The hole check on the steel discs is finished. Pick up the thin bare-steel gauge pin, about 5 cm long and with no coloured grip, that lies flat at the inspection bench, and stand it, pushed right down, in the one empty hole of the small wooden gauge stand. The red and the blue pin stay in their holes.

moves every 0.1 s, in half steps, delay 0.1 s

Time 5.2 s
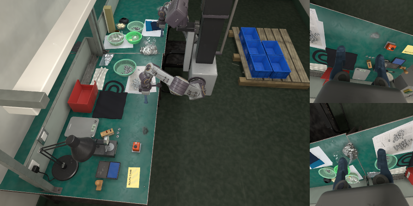C553 R507762625500600500490500400072e536696572 L478772466500600500490500400072e524705433

hold
B502496495
B506484482
B510469466
B514456452
B516449444
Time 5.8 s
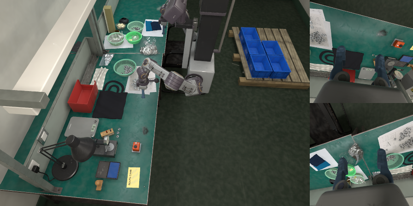C553 R515762642500600500481500402072e539696587 L472772487500600500481500402072e514705450

B517448443
B516453448
B513462458
B508476473
B503491489
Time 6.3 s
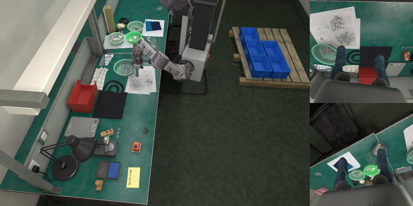C553 R533761675500600500465500406072e547696616 L464772529500600500465500406072e499705485

hold
hold
hold
hold
hold
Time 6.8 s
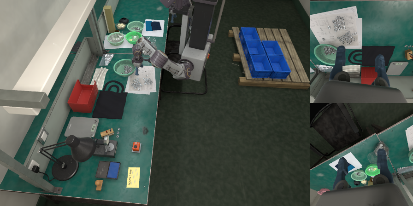C553 R533762674500600500464500407072e547696616 L464772529500600500464500407072e499705484

hold
hold
L500502503500500500480
L500512516500506500500
L502524533500512500500
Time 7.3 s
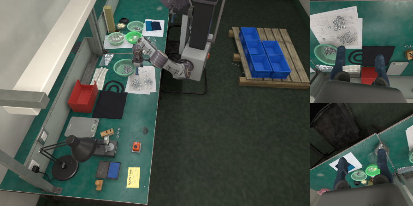C553 R533762674500600500464500407072e547696616 L464773529500600500464500407066e498705485

L505542554500520500500
L505556573500526500500
L506568588500534500500
L508574600503538500500
L508578603503538500500
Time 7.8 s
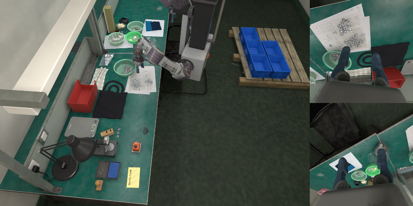C553 R533762674500600500464500407072e547696616 L464785545500600499445499416052e491708498

L508576603503538500500
L508576600501538502500
L508574600501536502500
L508576597503536500500
L508574594503534500500
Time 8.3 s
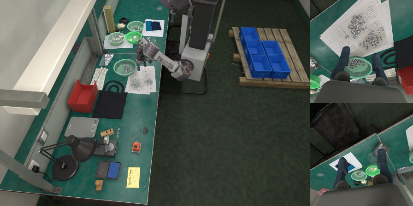C553 R533762674500600500464500407072e547696616 L466801567500600499425500434052e486717520

L507574587503532500500
L506572580501530502500
L505572570501526502500
L503572561501524502500
L502568554501520502500
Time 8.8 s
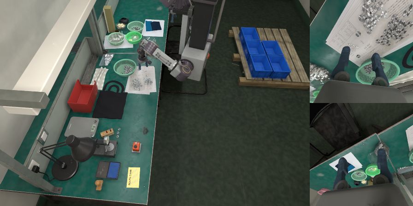C553 R533762674500600500464500407072e547696616 L467817583501600499412500452052e488729537

L503562546501518502500
L502550538501514502500
L501538528501510502500
L500522518501506502500
hold
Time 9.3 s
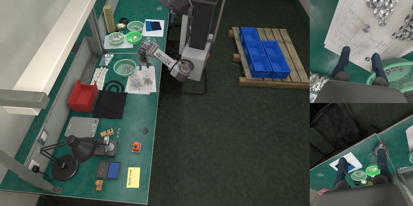C553 R534762674500600500464500407072e547696616 L468828591501600499408500461052e490739546

hold
hold
L500506500
L500514500
L502524499
L502528499
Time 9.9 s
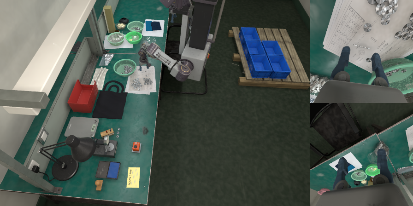C553 R533762674500600500464500407072e547696616 L468830591500600500408500461052e490741546

L502530499
L502528499
L502522499
L500518500
L500512500
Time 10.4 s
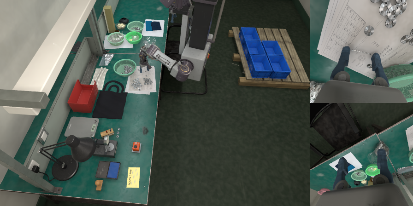C553 R533762674500600500464500407072e547696616 L468836591500600500408500461052e490745547

L500508500
L500504500
hold
hold
hold
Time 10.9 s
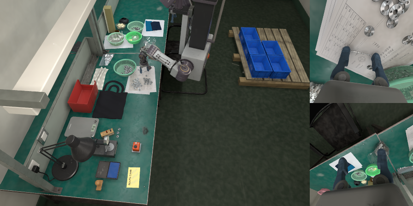C553 R533762674500600500464500407072e547696616 L468837591500600500408500461052e490745547

hold
hold
hold
hold
hold
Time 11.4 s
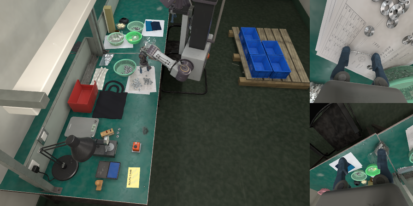C553 R533762674500600500464500407072e547696616 L468837591500600500408500461052e490745547

hold
hold
hold
L500502500500500500490
hold
hold
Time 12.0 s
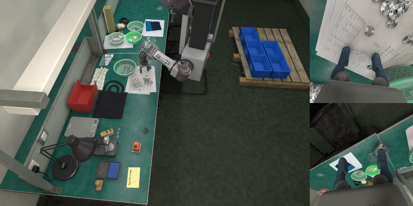C553 R533762674500600500464500407072e547696616 L468837591500600500408500461052e490745547

hold
hold
hold
hold
hold
hold
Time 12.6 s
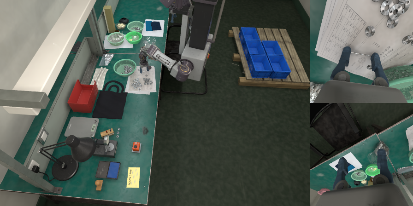C553 R533762674500600500464500407072e547696616 L468836591500600500408500461048e490745547

hold
L502504499500500500492
hold
L500502500
L500500500
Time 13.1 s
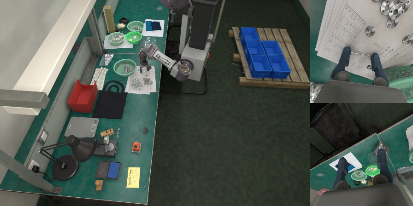C553 R533762674500600500464500407072e547696616 L468836591500600500408500461048e490745547

L500498500
L500494500
L500488500
L502478499
L500468500
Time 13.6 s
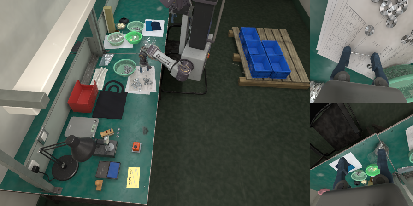C553 R533762674500600500464500407072e547696616 L468835591500600500408500461048e490744547

L500452500e498468489
L500438500e498462486
L500422500
L500410500
L500408500
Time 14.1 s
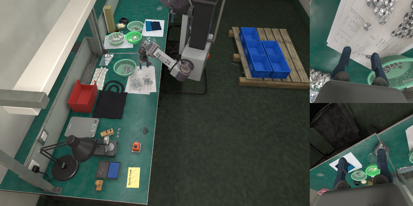C553 R533762674500600500464500407072e547696616 L468820591500600500408500461048e490734544

L500412500
L500424500
L500440500
L500462500
hold
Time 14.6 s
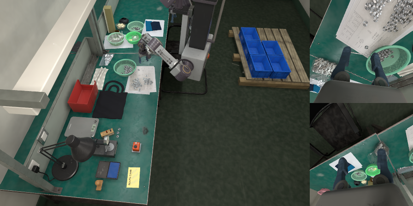C553 R533762674500600500464500407072e547696616 L468805591500600500408500461048e493725542

hold
hold
hold
B500502504
B499508514
B497515529
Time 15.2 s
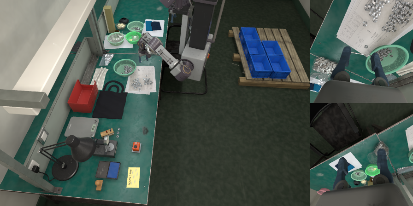C553 R531762673500600500466500406072e546696614 L467804589500600500408500460048e493725539

B495522545
B494528557
B493532565
B492534569
B492535570
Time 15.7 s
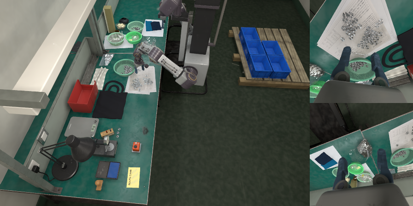C553 R505762646500600500487500401072e532696593 L460804550500600500419500441048e496724508

B493533567
B494530561
B495525551
B496518538
B497511522
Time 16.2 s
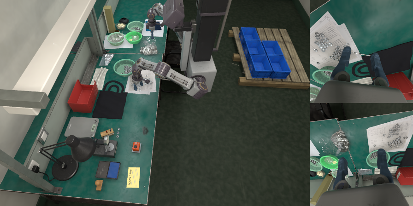C553 R485762615500600500508500400072e522696569 L461804512500600500433500425048e506724479

B499505510
B502505511
B505511524
B508519540
B510527553
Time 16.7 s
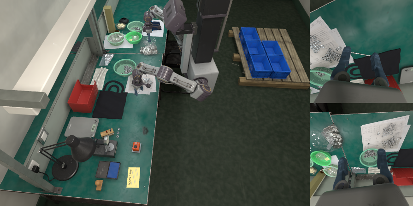C553 R477762603500600500516500401072e517696560 L461804499500600500440500420048e508725468

B512532563
L502500499 B512534569
B512535570
B512534568
B511530562
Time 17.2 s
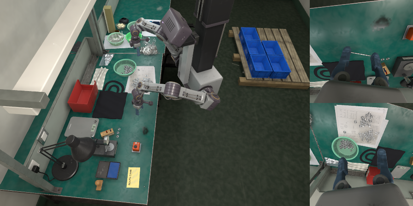C553 R455762558500600500540500409072e506696527 L467804453500600500462500408048e520724436

B509525553
B507520541
B505513526
B502505512
B503502509
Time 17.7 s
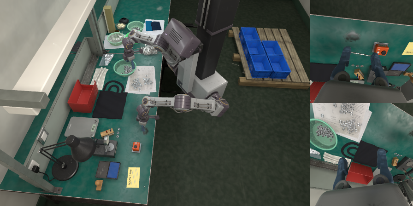C553 R449762532500600500552500415072e503696508 L474804430500600500474500403048e529724420

B509505520
B516511537
B522516552
B526520562
B528521568
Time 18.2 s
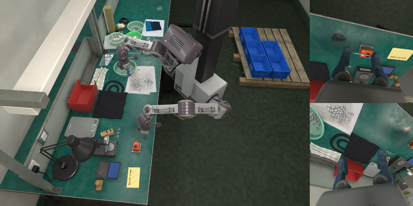C553 R439762505500600500564500424072e496696489 L479804407500600500489500401048e535724405

B529522571
B528521569
B526520563
B522517554
B517512543
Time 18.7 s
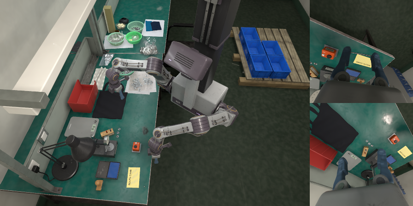C553 R432762456500600500581500442072e492696454 L496804371500600500514500401048e550724383

B511508528
B505503512
hold
hold
hold
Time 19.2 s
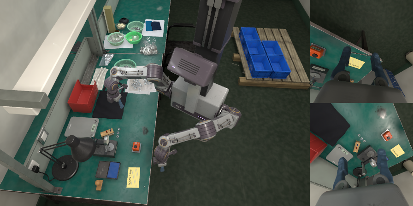C553 R432762446500600500584500446072e492696447 L500804365500600500519500402048e554724379

hold
R508502491496496498460 L501482502503498503500
R515504481490490498460 L501462504507496505500
R528510465485482498460 L504440505511492506500
R537512454478476496460 L505426503515490508500
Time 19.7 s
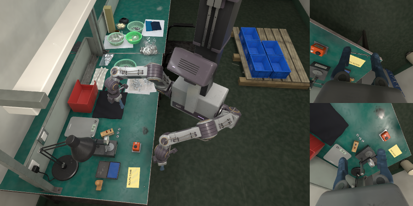C553 R435763443501600495587497450064e493696448 L500799365498600503521503402048e556721379

R542514447475472496460 L505422506519488513500
R545514445473472494462 L504424507523486514500
R548514442471470494500 L505442509527484516500
R551514440471470494500 L505460509529482517500
R549514441471468494500 L505478509530480519500
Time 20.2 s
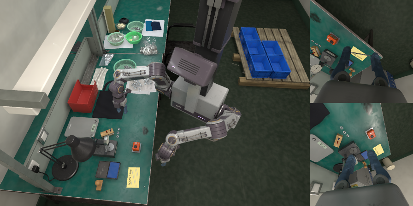C553 R445766431508597477595485472020e496695449 L501784367486597519530522407048e567716373

R549514444472470493500 L505486509531480520500
R549514441471470494500 L505490509531480520500
R551516440471468494500 L505492509533480522500
R551514442471468494500 L505492509533478522500
R549514444471470494500 L505490509533478522500
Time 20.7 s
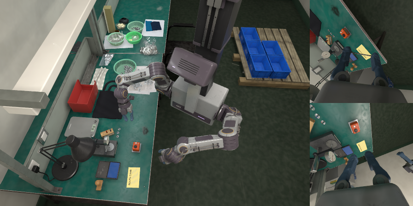C553 R456769418520590460597478499017e495695449 L502782369467587536538548421048e580722362

R549512444469470492500e478500509 L505490509533478522500
R551514442469470492500e474502507 L505490506533478522500
R551514442471468494500 L505490506533478522500
R549514444471470494500 L505490506533480522500
R548512445471470494500e468512496 L505490506533480522500
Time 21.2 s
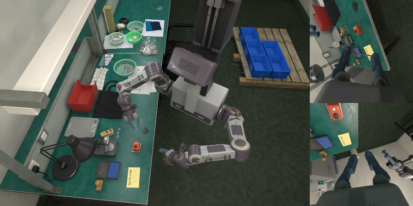C553 R467772406535578449593476527017e491696449 L503780371447570548540571442048e593732354

R546512446472470493500e463512500 L505490506533480522500
R548512445471470494500e462516496 L505490506533478522500
R551514442471470494500e458520494 L505490506533478522500
R551514442471470494500e455522494 L507490505531480520500
R550512445471470494500e454526490 L507490505530482519500
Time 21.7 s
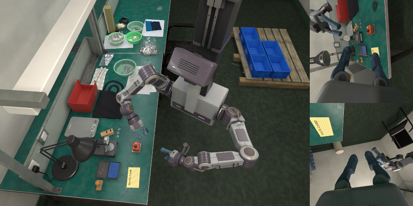C553 R478775394551565443583480552017e482700447 L504777372429548552535588467048e605744351

R549512446471470494500e451530490 L505492503524484516500
R552510447471470494500e454536484 L503494503519488513500
R553506451471470494500 L501496502511492509500
R554504455471470494500
R555500460472472495500e475536474
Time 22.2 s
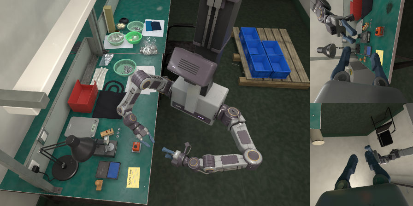C553 R489777383567550445568490573017e474707443 L505776373421534551529594481048e610750351

R556500464473472494500e474536480
R547498469478478496500e478530484
R536498477483482496500
R521498487490490498500
hold
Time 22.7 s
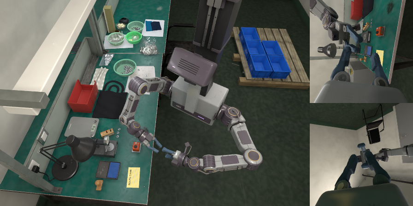C553 R499777376577540450555500584017e470713439 L505776372421534551529594481048e610750351

hold
hold
R505498496501500502500
R509496492501500504500
R516494488502500509500
R521492487504500510500
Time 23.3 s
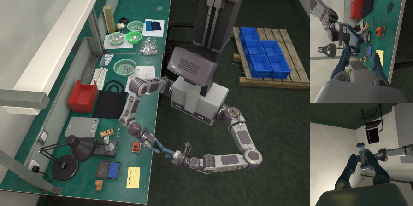C553 R500776376577541450554500584017e472712439 L505776372421534551529594481048e610750351

R525492486504500510500
R524490485
R522492486501500504500
R516492488
R513496491501500502500
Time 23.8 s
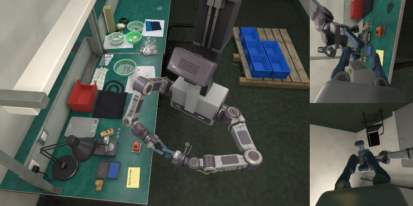C553 R505775372574546451554502584017e477709437 L505776372421534551529594481048e610750351

R510498494
hold
R502498499
hold
R500500500500500500482
R500500500
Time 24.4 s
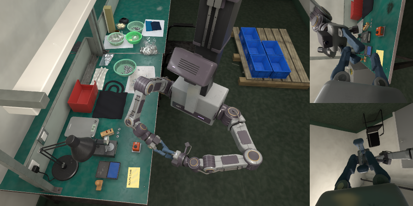C553 R507774371574546451554502584017e478709437 L505776372421534551529594481048e610750351

hold
hold
hold
hold
L500502500502500499500
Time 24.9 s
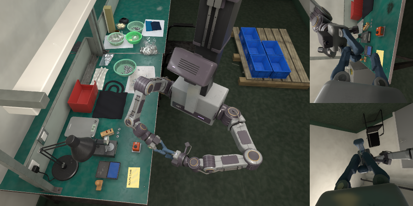C553 R507774371574546452554501584001e478709437 L505776373421534551528594481048e610750351

L500502500
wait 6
R498498501
hold
hold
L500502500500500500516
hold
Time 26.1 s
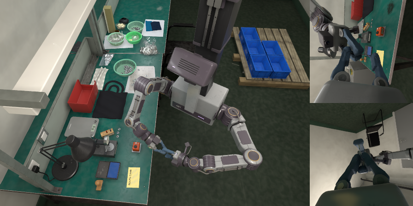C553 R507774371574546451554501584001e478709437 L505776373421534551528594482048e610750351

hold
hold
hold
hold
hold
hold
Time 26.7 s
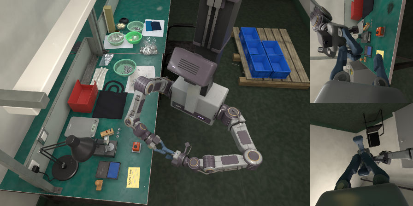C553 R507774372574546451554502584001e478709437 L505776373421534551528594482064e610750351

L503498497
L507498496
L515494492e515504502
L523492490e522502504
R491500508500504500500 L539484490e539498508
R475502520501508502500 L558478487e553496515
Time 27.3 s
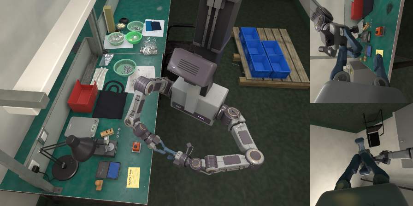C553 R506774372574546451555502584001e478709438 L509774371421534551528594481064e614750352

R451508538504514502500 L576476487
R428510555505518503500 L589470486
R411514568507524505500 L594470486
R400516577508526506500 L594470486
R396518581508528506500 L584472490
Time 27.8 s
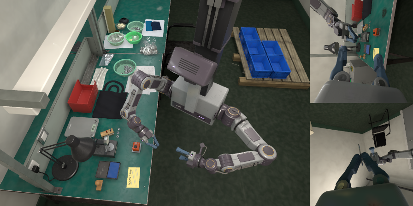C553 R491776384565550442566501575001e474704446 L528768368420534550528594481064e631749358

R394518582508528506500 L569476490
R394516582508528506500 L547484493
R393516581508528506500
R393520581510528505500
R391524579510528505500
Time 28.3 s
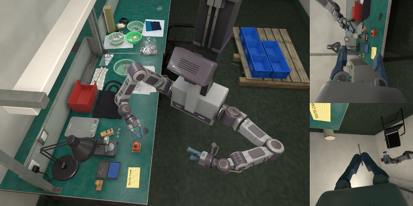C553 R467780401549556433581500559001e468703459 L537765366421534551528594482064e639749363

R389528576508528503500
R388534572508528503500
R389538568508528503500
R392540565508528503500
R394542564508528503500
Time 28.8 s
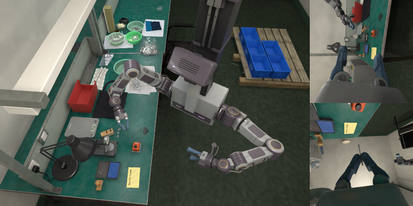C553 R443786417533561428591499541001e459708468 L537765366421534551528594481064e639748363

R392544565508528503500
R388544566510528505500
R386546568510528505500
R388546564508528503500
R393546560507528505500
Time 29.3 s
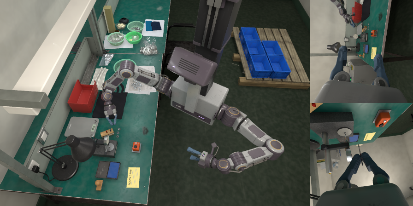C553 R420796430518566427597499522001e450719477 L537765366421534551528594481064e639748363

R405548543505526503500
R421552522505520503500
R436556500503516503500
R450558485501510502500
R462552481500508500500
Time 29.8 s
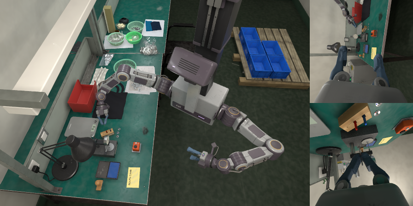C553 R403807435507568427600499509001e444733482 L537765366421534551528594481064e639748363

R470542481500506500500
R480528486
R489516491
hold
hold
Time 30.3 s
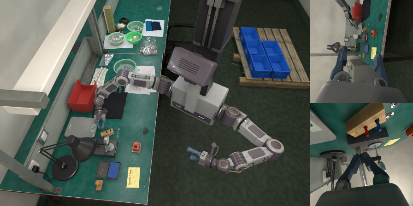C553 R399813432505568427600499507001e442740482 L537765366421534551528594481064e639748363

hold
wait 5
R502510496
R502518493500502503500
R502526490
R502528490
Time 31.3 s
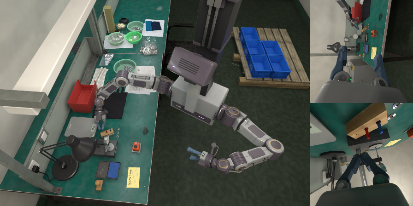C553 R399816431504568427600500506001e442741481 L537765366421534551528594481064e639748363

R501528492
R500522494
R499516498
R500512500
hold
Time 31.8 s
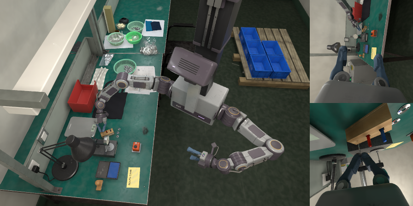C553 R400821429504568427600500506001e441745480 L537765366421534551528594481064e639748363

hold
hold
R498502501
R498504501
R498506501
R500506500
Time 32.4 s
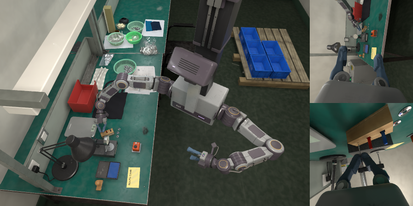C553 R399822430504568427600500506001e441746480 L537765366421534551528594482064e639748363

hold
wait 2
R500502500
R500504500
R500504500
R500504500
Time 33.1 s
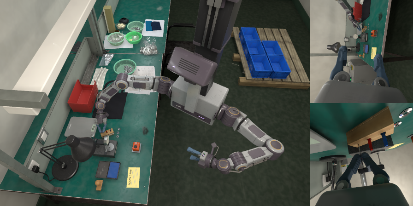C553 R399823430504568427600500506001e441747480 L537765366421534551528594481064e639748363

hold
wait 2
R500500500
R500498500
hold
hold
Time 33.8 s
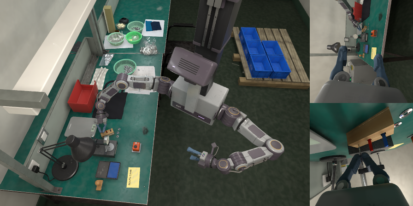C553 R399822430504568427600500506001e441746480 L537765366421534551528594482064e639748363

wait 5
R499498498
R499496498
hold
hold
R503502500
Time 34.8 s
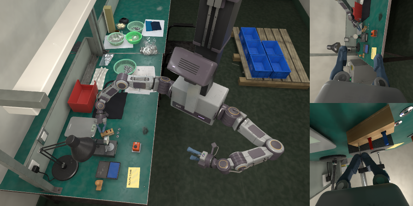C553 R399822429504568427600500506001e441746480 L537765366421534551528594481064e639748363

R503504500
R500504500
R500504500
R500504500
R500504500
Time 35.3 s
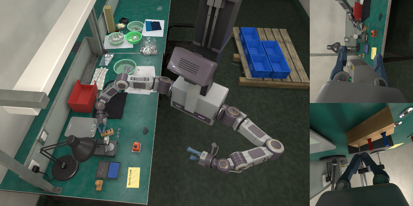C553 R399823429504568427600500506001e441747480 L537765366421534551528594481064e639748363

hold
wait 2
R500502500
hold
R500504500
R500506500
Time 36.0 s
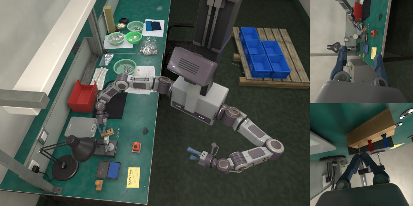C553 R399823429504568427600500506001e441747480 L537765366421534551528594481064e639748363

R500510500
R500512500
R500514500
R500514500
R498514501
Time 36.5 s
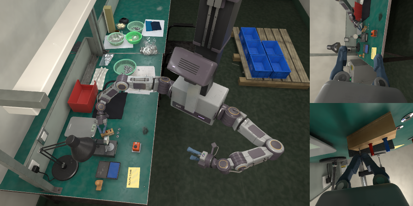C553 R399826429504568427600500506001e441750480 L537765366421534551528594481064e639748363

R498514501
R500512500
R500512500
R500510500
R500508500
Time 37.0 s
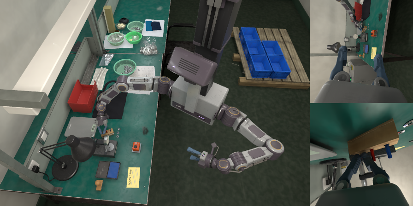C553 R399828429504568426600501506001e441752480 L537765366421534551528594481064e639748363

R500508500500500500500
hold
hold
hold
R501504502500500500510
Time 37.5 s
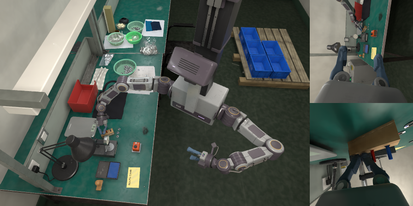C553 R399828429504567426600501506001e441753480 L537765366421534551528594482064e639748363

R501502502500500500507
R501500502
hold
hold
hold
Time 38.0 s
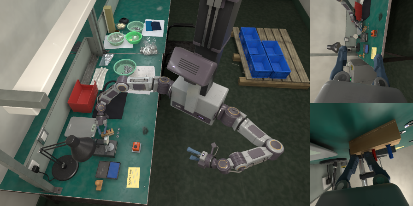C553 R399828430504567426600501506012e441752480 L537765366421534551528594482064e639748363

hold
hold
hold
R501496502
R502488506
R501476513
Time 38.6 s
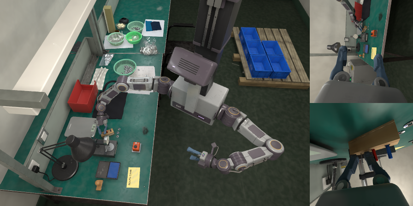C553 R399827430504567426600500506013e441752480 L537765366421534551528594481064e639748363

R497466518
R498456528
R499450538
R500444548
R498442552
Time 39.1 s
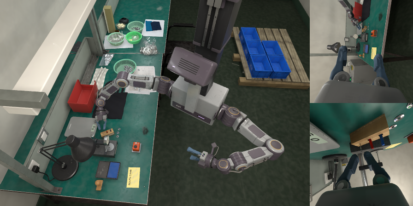C553 R399818437504567426600501506013e442743484 L537765366421534551528594482064e639748363

R497448548
R497458540
R500474524
hold
hold
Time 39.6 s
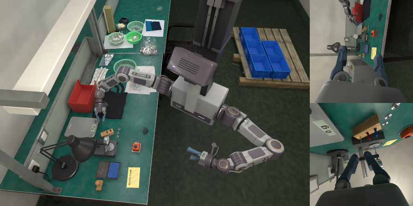C553 R398810444504567426600501506013e444738488 L537765366421534551528594482064e639748363

R500500500
hold
hold
hold
hold
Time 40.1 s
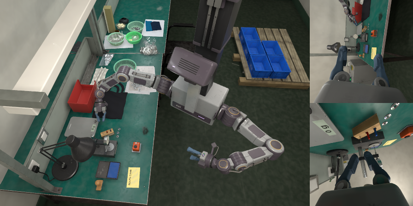C553 R398810444504567426600501506013e444738488 L537765366421534551528594481064e639748363

hold
hold
hold
hold
hold
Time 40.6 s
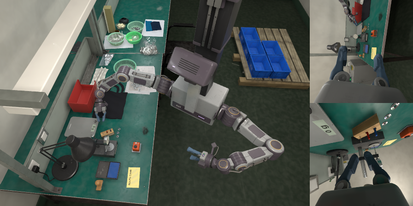C553 R398810444504567426600501506013e444738488 L537765366421534551528594481064e639748363

done
